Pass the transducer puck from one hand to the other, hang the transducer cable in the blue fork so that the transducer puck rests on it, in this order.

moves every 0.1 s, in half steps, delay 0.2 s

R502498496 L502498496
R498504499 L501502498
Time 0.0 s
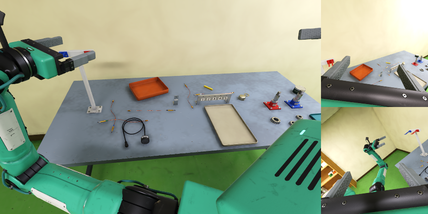C540 R569520330401510508512544589110e665597323 L440542365545509589588514454110e393626319

R494514504501498498500 L499510502499502502500
R485532511503498497500 L496524509497502503500
R474548519505496493500 L492538518495504502500
R467564527506496492500 L489552526494506504500
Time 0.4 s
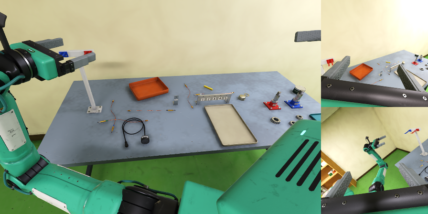C540 R568522331401511508512543589110e664598323 L440544366546510588587515453110e393627319

R460576533508494491500 L487566531491508505500
R456584536508494491500 L486574533491508505500
R455586535508494491500 L485576535491508505500
R455586535507494490500 L484578537491508507500
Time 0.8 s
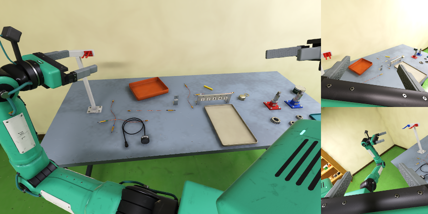C540 R560537338402517505511538592110e661606326 L437557372550517585584514448110e396637321

R456584536507494488500 L482578536491508507500
R455584535509494489500 L482576536489508506500
R455586535508494491500e466548514 L482578536489508506500
R456586538507494490500e466548514 L484578537491506505500e518544484
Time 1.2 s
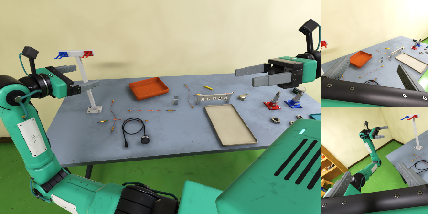C540 R550557347403524501509532594110e656616330 L433575381554524580580514442110e402651321

R456586538507494490500 L484578537491506505500
R456584536508494491500 L482578536491508507500
R456584536509494489460 L482576536489508506460
R456586538507494488460 L483576534489508506460
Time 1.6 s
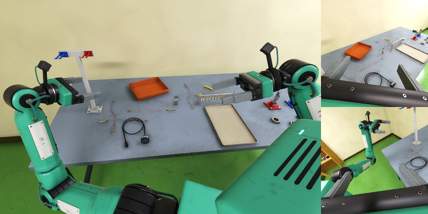C540 R539576355405531498506526596110e649626332 L429593390557533575576513436110e406660318

R456584538507494490460 L482578536491508507460
R456586538508494491480 L482578536491508505460
R456586538509494489500 L482578536491508505460
R456584536509494489500 L482576536491508507460
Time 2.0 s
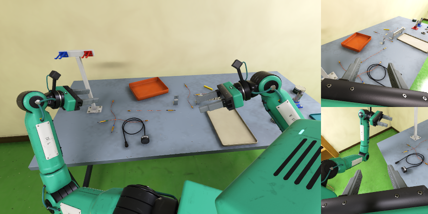C540 R529595364408539495503520598055e643633334 L425610398561541568571511430051e408666315

R456584536508496491500 L482578536491508507500
R456584538507496490500 L482578536491506507500
R456586538507494488500 L482576536491506507500
R456584538509494489500 L482576536491508507500e501498507
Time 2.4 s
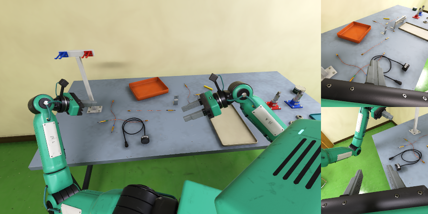C540 R519614372412546493500514599056e635638335 L421628406563548561566508425000e409668313

R456584538508494491500 L482576536491508507500e503496512
R456584538508494491500 L482576536489508504500
R456584538508496491500 L481576535491506505500
R456584536508496491500 L481576535491506507500
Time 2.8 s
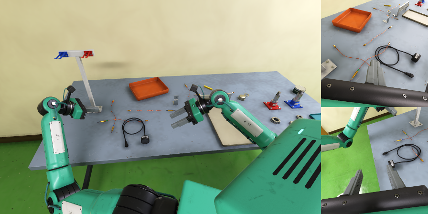C540 R509633381416554491495508600056e625642337 L417645415564555553561505421000e410668314

R456584538509494489500e435512505 L483574534491508507500
R461576535507494490500 L485564530493506506500
R466566529506496492500 L487554525494504504500
R476548520507498494500 L491536516494504504500
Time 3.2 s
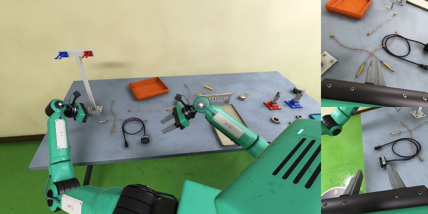C540 R499652390421561491491503600056e613644338 L413663423565561545555502417000e409665318

R484532513504498495500 L494522508
R493516506 L498510504
R497502501 L500504500499500502500
R501498498
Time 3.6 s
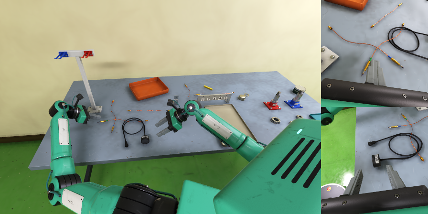C540 R494662394424564490488501599056e604645338 L411671427565564541553500415000e409663321

hold
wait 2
L503496497
R502494496 L504494495
R502494494502500501500
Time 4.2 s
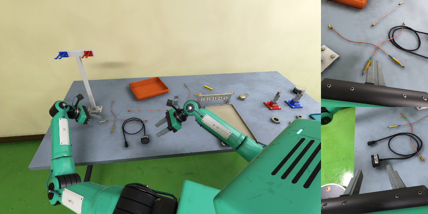C540 R494662394424564491489501599056e604645338 L411671427565565541553500415000e409662322

hold
L501496498
hold
R501500498 L503498499
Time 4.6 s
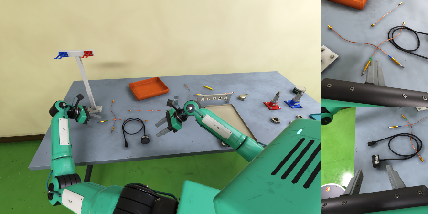C540 R494662394424564491489500599056e604645338 L412671427565565541553500415000e409662321

R496506498 L510500502e511506511
R488516497 L518506510
R479530498 L530514522
R470538498500498500500 L538520527
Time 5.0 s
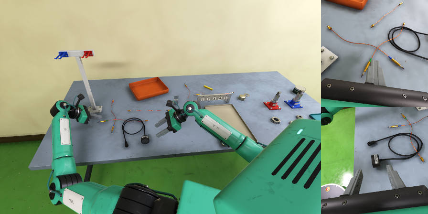C540 R493663394424564491489500599056e604645338 L413671428565564541553500415000e409663322

R464542498 L540526528503500499500
R463540495 L534530523
R468534493501500498500 L520526513
R473524493 L512516503
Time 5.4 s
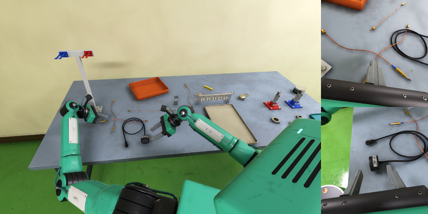C540 R486672394424564490488500599056e597647337 L420677434565564541553500415000e413665325

R478516495 L505508498
R486512496
R494506498e491494501 L501496498
hold
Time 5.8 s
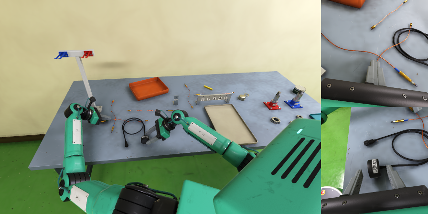C540 R480677393424565490487500599056e591649336 L422681435565564541553500415000e415667326

hold
R502496496500500500460
R502496496500500500460
R502498496500500500460
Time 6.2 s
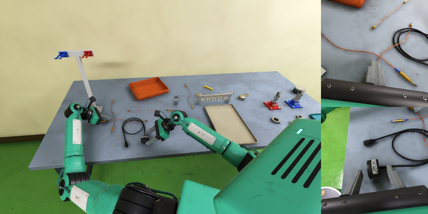C540 R480678393424565490488500599055e591648336 L422681435565564541553500415000e415667326

R501498498500500500474
hold
hold
hold
L501498498
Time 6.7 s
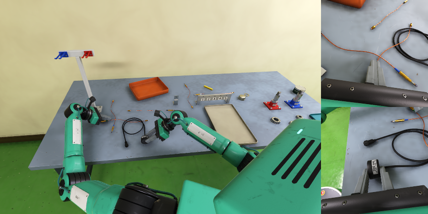C540 R480678393424565490488500599025e590648336 L422680435565564541553500415000e415667326

L501500498
hold
hold
L502500496
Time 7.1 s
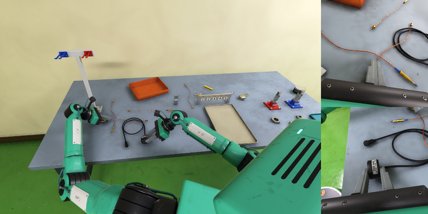C540 R480678393424565490488500599025e590648336 L422681435565564541553500415000e415667326

hold
hold
hold
R503496497 L501498498
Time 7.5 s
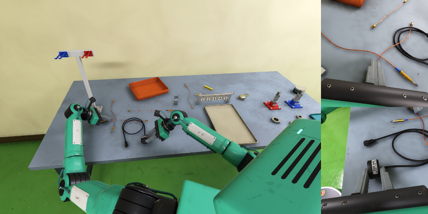C540 R480678393424565490488500599025e590648336 L422681435565564541553500415000e415667326

R511490500497502501500 L501500498
R521478502494504504500
R539462506489506506500
R554450510482508506500 L502500496
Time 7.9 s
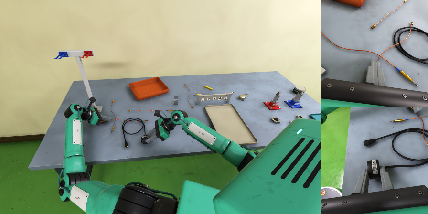C540 R480677394424565490488501599025e591648336 L422681435565564541553500415000e415667326

R566440513477512508500
R572432514475514509500
R578432516474514511500
R579434514471514512500
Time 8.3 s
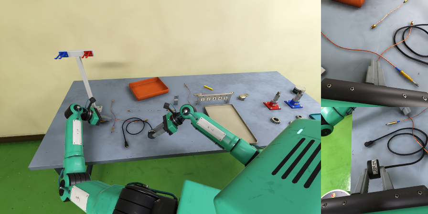C540 R491668396421560488495513599025e600647338 L422682435565564541553500415000e415667326

R576440511468516513500 L501502498
R574442510467516510500
R574446510467516510500
R574446510468518513500
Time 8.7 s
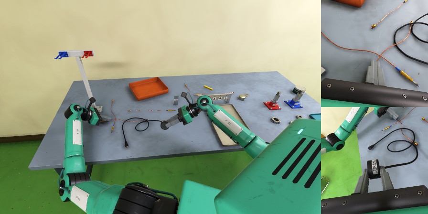C540 R508654400415550485504534594025e613646338 L422682435565564541553500415000e415667326

R572446509468518513500
R573444507469516511500
R575440504469516511500
R576436500468516513500
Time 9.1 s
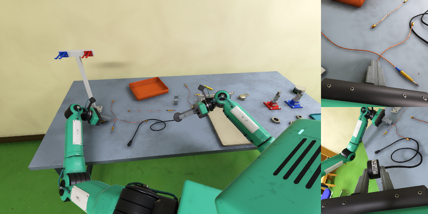C540 R524643402409539486512557581025e624646336 L422682435565563541553500415000e415667326

R576430496468516513500
R574428490469516511500
R575422487469516511500
R574420484469516511500
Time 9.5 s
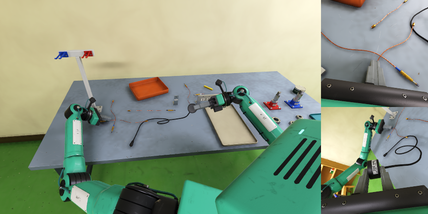C540 R540630403405528490516575564025e636645333 L422682435565563541553500415000e415667326

R574418480469516511500e551490478
R573418477469516511500
R573418477469516511500
R574418480471516512500
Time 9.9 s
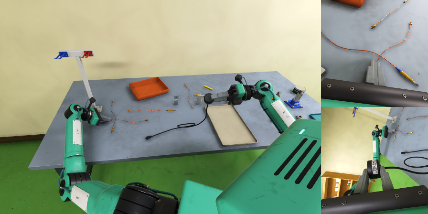C540 R556613400402519497516589542025e649642328 L422682435565563541553500415000e415667326

R572418479471514512500
R570420478471514512500
R565428480475514509500
R555438482479512508500
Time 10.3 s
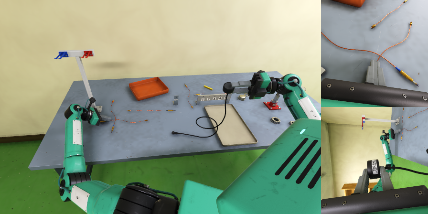C540 R572595396401511505512598518025e661637322 L422682435565563541553500415000e415667326

R539456486484508506500
R525472491489504504500
R513486495 L501500498
hold
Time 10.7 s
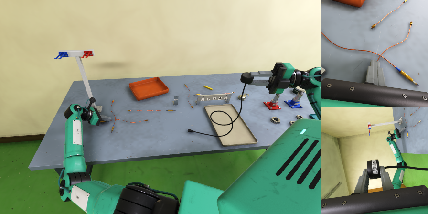C540 R584582392401507513507600501025e669632317 L422682435565563541553500415000e415667326

hold
hold
hold
hold
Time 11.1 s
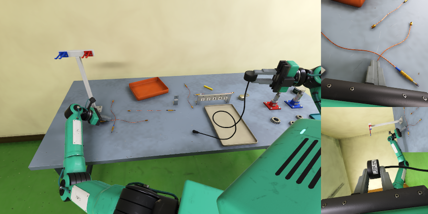C540 R585580392401507513507600499025e670631316 L422682435565563541553500415000e415667326

hold
hold
hold
hold
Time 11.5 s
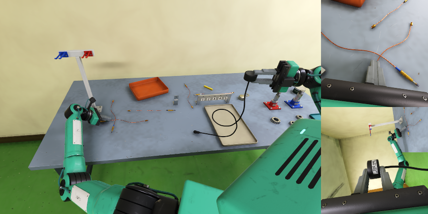C540 R585581392401507513507600499025e670631316 L422682435565564541553500415000e415667326

hold
hold
hold
hold
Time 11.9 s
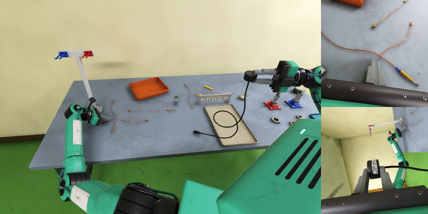C540 R585581392401507513507600499025e670631316 L422682435565564541553500415000e415667326

hold
hold
hold
hold
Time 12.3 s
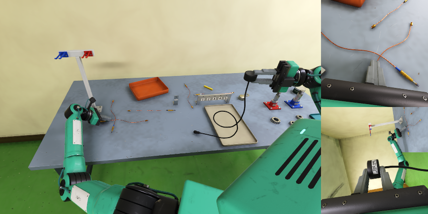C540 R585581392401507513507600499025e670631316 L422682435565564541553500415000e415667326

hold
hold
L504490495
L506476492
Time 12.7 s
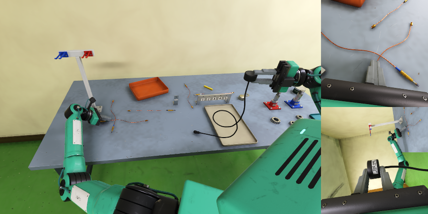C540 R585581392401507513507600499025e670631316 L422682435565564541553500415000e415667326

L511452485
R502496496 L518434479
L534422476500502500500e494492499
L551418472500504500500e497496503
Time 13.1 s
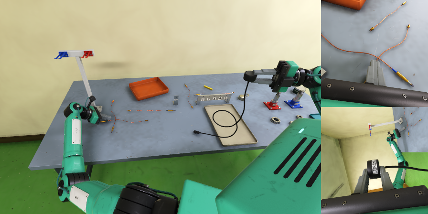C540 R585581392401507513507600499025e670631316 L423679434565564541553500415000e414666325

L565424469500506500500e498498504
L575430467498508499540e502498505
L581432467499508497540
L582434470501508498540
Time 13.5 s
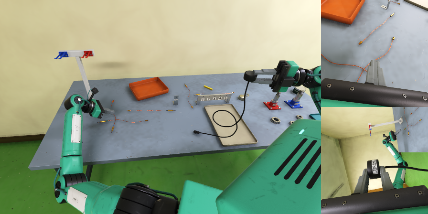C540 R585581392401507513507600499025e670631317 L433661428565564540552501414000e412666324

L582436470501510498540
L583436468501510498525e509492525
L582436470498508499500e512490529
L582436470499508497500e510486533
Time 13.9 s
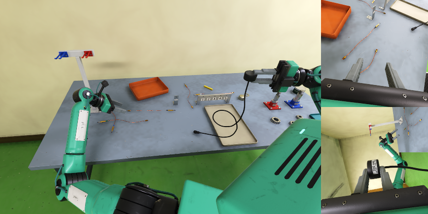C540 R585580392401507513507600499025e670631316 L451647422568564536546500411062e413664326

L582436470501508498500e511482535
L584440471500508500500e514480539
L586440472501508498500e515476541
L585440473501508498500e522478546
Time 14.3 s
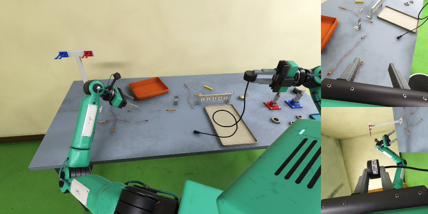C540 R585581392401507513507600499025e670631317 L469633416570564531541499409067e415661332

L585440473499508497500e529476554
L587442474499508497500e535474556
L587442474501508498500e540474559
L586442476501508498500e546472561
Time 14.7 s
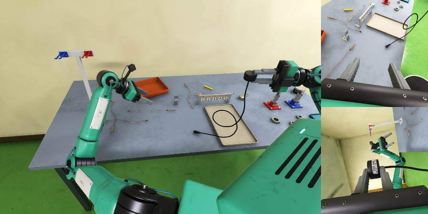C540 R585580392401507513507600499025e670631316 L487621411572564527536499407067e419656342

L590442478501508498500e554472562
L590444478500508500500e560470563
L590446478500506500500e564468560
L590444478501506498500e569468558
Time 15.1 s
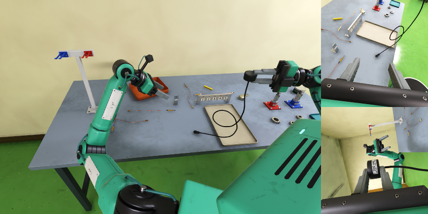C540 R585580392401507513507600499025e670631317 L506609406574563523530499405067e428649355

L590444478501508498500
L590446478501508498500
L590446478501508498500e561450541
L587446479499508497500e550442535
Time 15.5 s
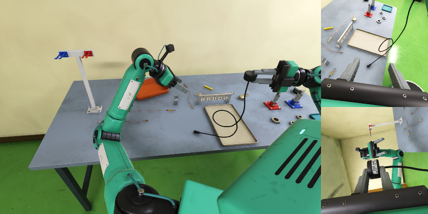C540 R585581392401507513507600499025e670631317 L526597402575563519525498403067e443641368

L587446479499506497500
R502498496500502500500 L588446477501506498500
R502498496 L589446480501508498500
L587446481501508498500
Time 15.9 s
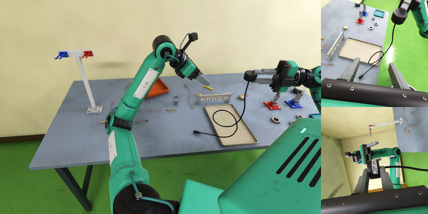C540 R585580392401507513507600499025e670631316 L546586398577563514520498402067e456629376

L576452480500506500500
L564460482500504500500
L544472488501504498500
L527482492
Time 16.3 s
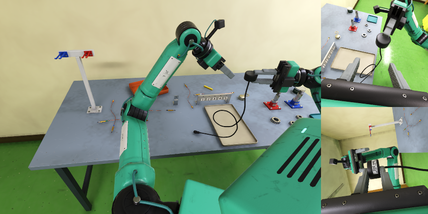C540 R586580392401507514507600499025e670631316 L562576394577563510515498401067e472618381

L511490496
hold
L499498497
hold
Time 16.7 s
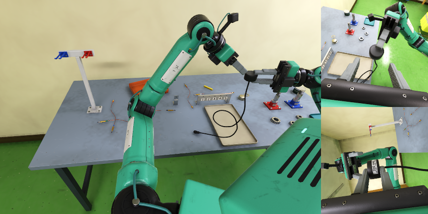C540 R586580392401507514507600499025e670631316 L571571392578562509513498401067e478614382

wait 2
L497498497
hold
L496500498
hold
L499498497
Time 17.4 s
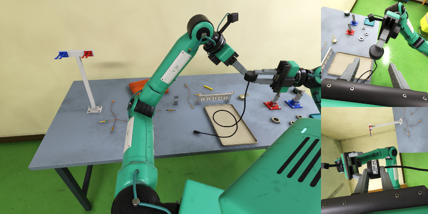C540 R586580392401507514507600499025e671631316 L571571392578562509513498401067e478614382

hold
L504500495
L512504497
L525510498e522514501
L540516498500502500500
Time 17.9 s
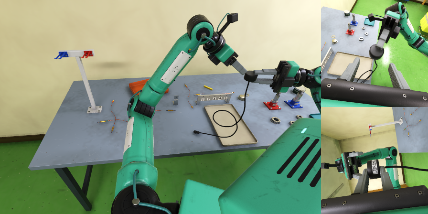C540 R586580392401507514507600499025e670631316 L571571392578562509513498401067e478614382

L546522498
L542524498
L535522500
L530520502
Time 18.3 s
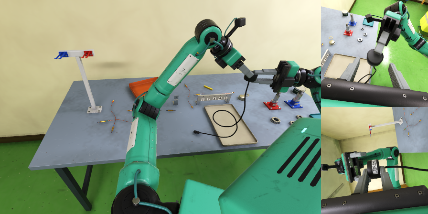C540 R586580392401507514507600499025e670631316 L578574392578562508512498401067e484616382

L523518501
L520514500
L514510497
hold
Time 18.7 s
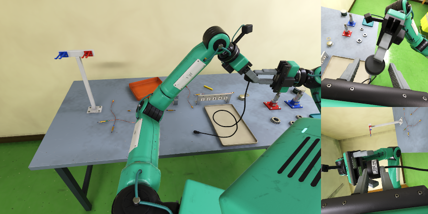C540 R586580392401507514507600499025e671631316 L586580393578562508512498401067e487618382

hold
L496496498501500498460
L496496498501500498460
L498498499500500500460
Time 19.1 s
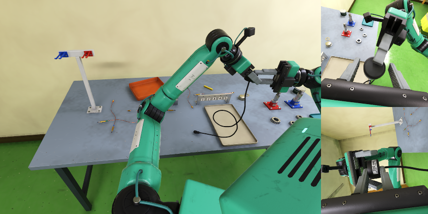C540 R586580392401507514507600499025e671631316 L588581393578562508512498401067e488619382

L499498497500500500460
L499498497500500500490
L499498497500500500490
L499498497500500500490
hold
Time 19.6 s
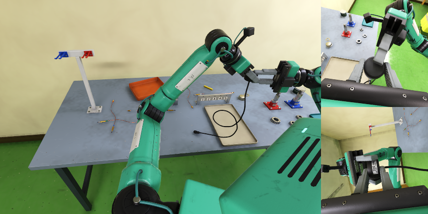C540 R586580392401507514507600499025e671631316 L588581393578562508512498401044e488619382

hold
hold
hold
R498498499500500500521
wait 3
R504498495
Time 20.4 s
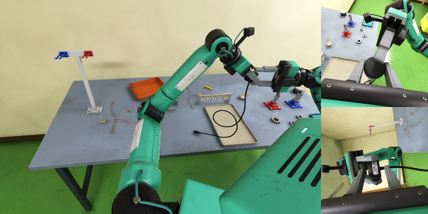C540 R586580392401507514507600499046e670631316 L588581393578562508512498401044e488619382

R516498494
R532496492 L493498497500498500500
R550494491 L480496496500496500500
R561494489 L461494494500492500500
R564494488 L440492492500490500500
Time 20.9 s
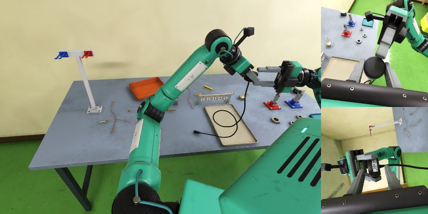C540 R589580392401507514507600499046e672631315 L588581393578562508512498401044e487619382

R552494490 L421490492499486502500
R535494493 L404488491499482502500e437506495
R519496495 L394488489499480502500
L391490490499480502500
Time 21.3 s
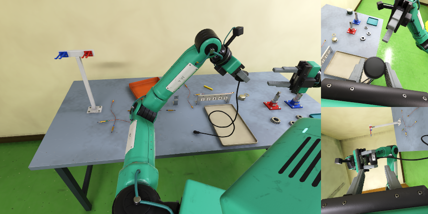C540 R603579390401507514506600499046e676630310 L576580392577562515520498402044e478620382

L391488490499480502500
L392488488499480502500e405492477
L392488488499480502500e396482468
L392486488499480502500e402486465
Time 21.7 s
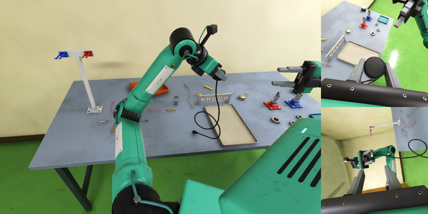C540 R605579390401507514507600499046e677630309 L552578390573563526535498406044e461620379

L392486488499480502500e402480456
L394488489497480501500e395478444
L392488488497478501500
L394490487499480502500
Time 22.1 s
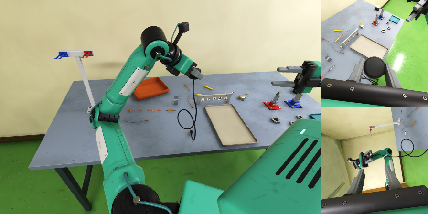C540 R605579390401507514507600499046e677630309 L529575389568563537549498413044e439616371

R502500496 L394490489499480502500
L394488489499480502500
L394488489499480502500
L392488488499478502500
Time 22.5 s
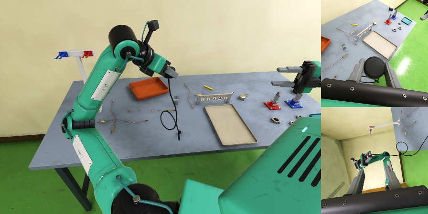C540 R605579390401507514507600499046e677630309 L505573387561564546562497422044e419614358

L394488489499478502500
L394488489499478502500e441492418
L405488492501480503500e450492420
L424492496502484501500e459486428
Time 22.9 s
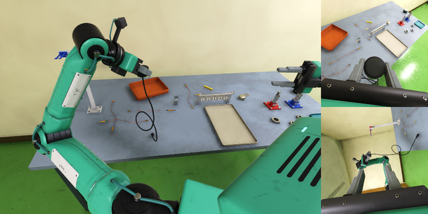C540 R605579389401507514507600499046e677630309 L481571385553565555574497433044e404613341

L436494501500486500500e461478424
L440496503499488502500e454452384
L427494508499484502500e456428355
L408492511500478500500
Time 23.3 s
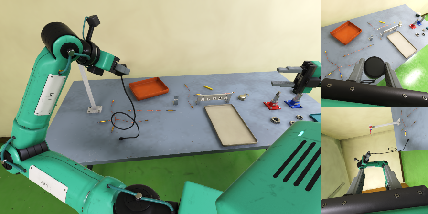C540 R605579389401507514507600498046e677631310 L463570385545565561582497443044e393610323

L397496521502474501500
L394500533502474501500
L396504540499474502500
L399502542499474502500
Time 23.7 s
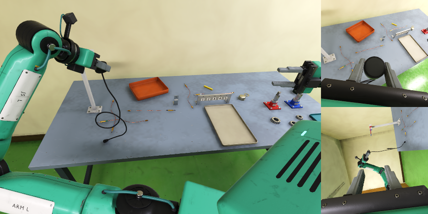C540 R605579389401507514507600499046e677630309 L447569387537566566588498453044e387598297

L401502543499472502500
L399502544499472502500e502496512
L400502544501472503500e502500520
L400504544501472503500
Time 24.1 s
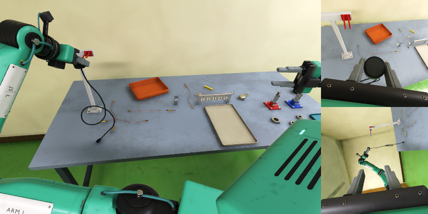C540 R605579390401507514507600499046e677630310 L422570398521566572596498474044e386595292

L401502543499474502500
L404502541499474502500
L412502538499474502500
L423502532501478503500e506506542
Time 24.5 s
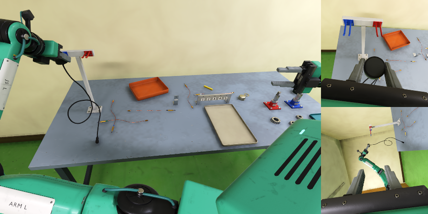C540 R605579389401507514507600499046e677630309 L399571408506567574600499493044e387595296

L445502522501484503500
L466500514499490502500
L485498504500494500500
hold
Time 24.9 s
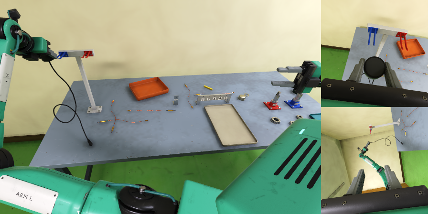C540 R605579390401507514507600498046e677630309 L382573416494567574600500509044e388595303

L502496496
hold
hold
hold
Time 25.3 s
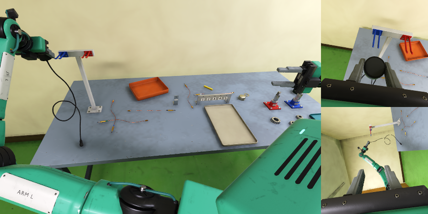C540 R605579389401507514507600499046e677630309 L380573417492567574599500511044e388595304

hold
hold
hold
hold
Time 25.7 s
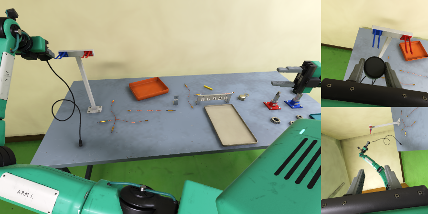C540 R605579389401507514507600499046e677630309 L380573417492567573599500511044e388595305

hold
hold
hold
hold
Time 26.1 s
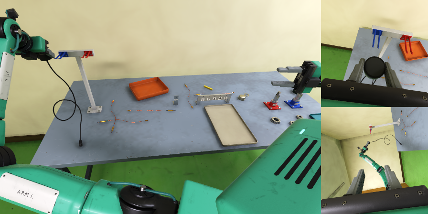C540 R605579389401507514507600499046e677630309 L380573417492567573599500511044e388595305

hold
hold
hold
L501500507
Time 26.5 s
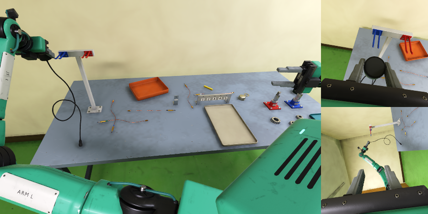C540 R605579389401507514507600499046e677630309 L380573417492567573599500511044e388595305

L499504522
L498510540502500501500e508468506
L496512555e513448510
L496510561
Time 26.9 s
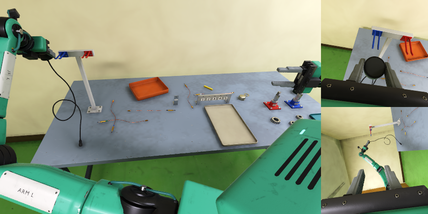C540 R605579389401507514507600499046e677630309 L380573419492568573599500511044e389594306

L495506563
L495502557
L497498549
L496498544
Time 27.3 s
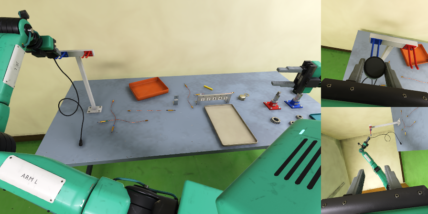C540 R605579389401507514507600499046e677630309 L378577433492567573599500511044e393582310

L497498542
L498502536
L500508526502500501500
L500512511
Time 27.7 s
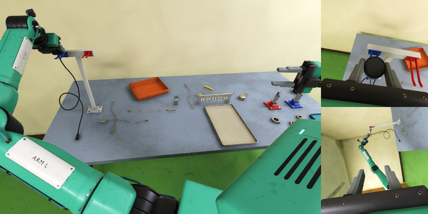C540 R605579389401507514507600499046e677630309 L377578444492567574599500511044e398574317

L500514500
L502512496
L502508496
L502502494
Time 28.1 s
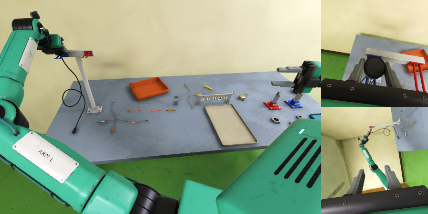C540 R605579390401507514507600498046e677630309 L377581448491567574599500511044e400573320

hold
hold
hold
hold
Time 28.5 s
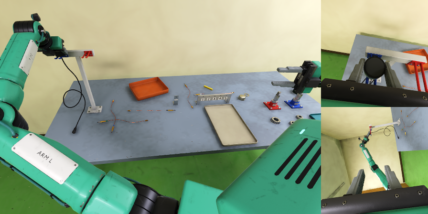C540 R605579389401507514507600499046e677630309 L377582448491567574599500511044e399574320

L501500498500500500526
hold
hold
hold
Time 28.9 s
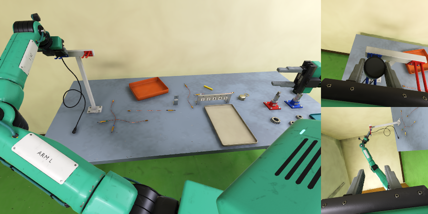C540 R605579389401507514507600499046e677630309 L377582448491567574599500511048e399574320

L504492491
L504486485
L505476474
L505466459
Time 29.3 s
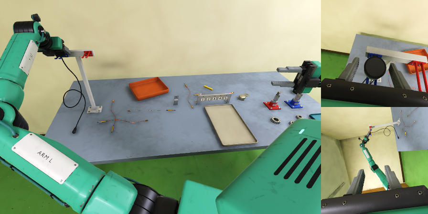C540 R605579390401507514507600498046e677630309 L377583448491567574599500511070e399575319

L507460442
L509456428
L511458424e478528465
L511464429e481528472
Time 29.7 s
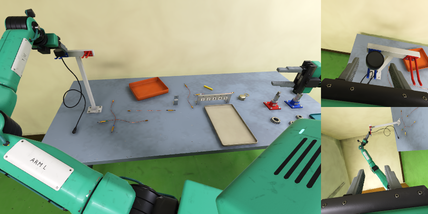C540 R605579390401507514507600499046e677630309 L377577441491566574599500511070e396576314

L509474443
L506480461
L504488476
hold
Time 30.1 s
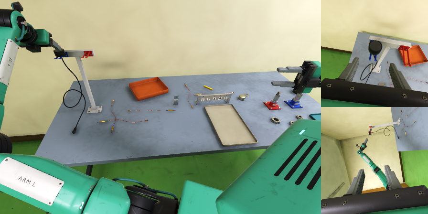C540 R605579389401507514507600499046e677630309 L379569427492566574599500511070e392582306

hold
hold
hold
hold
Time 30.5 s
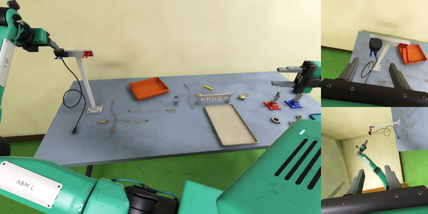C540 R605579389401507514507600499046e677630309 L380567423492567574599500511070e391583305

hold
L504496495
L505496493
hold
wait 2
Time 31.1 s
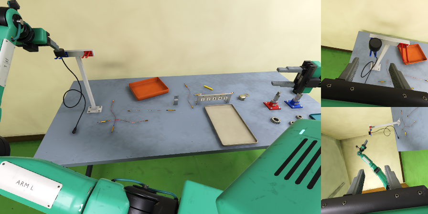C540 R605579389401507514507600499046e677630309 L380567423492567574599500511070e391583305

hold
hold
hold
hold
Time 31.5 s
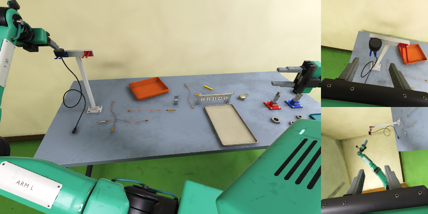C540 R605579389401507514507600499046e677630309 L380567423492567574599500511070e391583305

hold
hold
hold
hold
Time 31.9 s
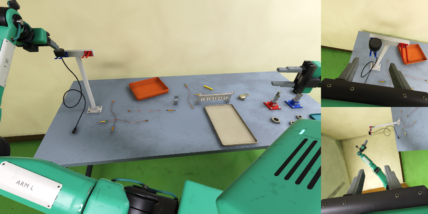C540 R605579389401507514507600499046e677630309 L380567423492567574599500511070e391583305

done
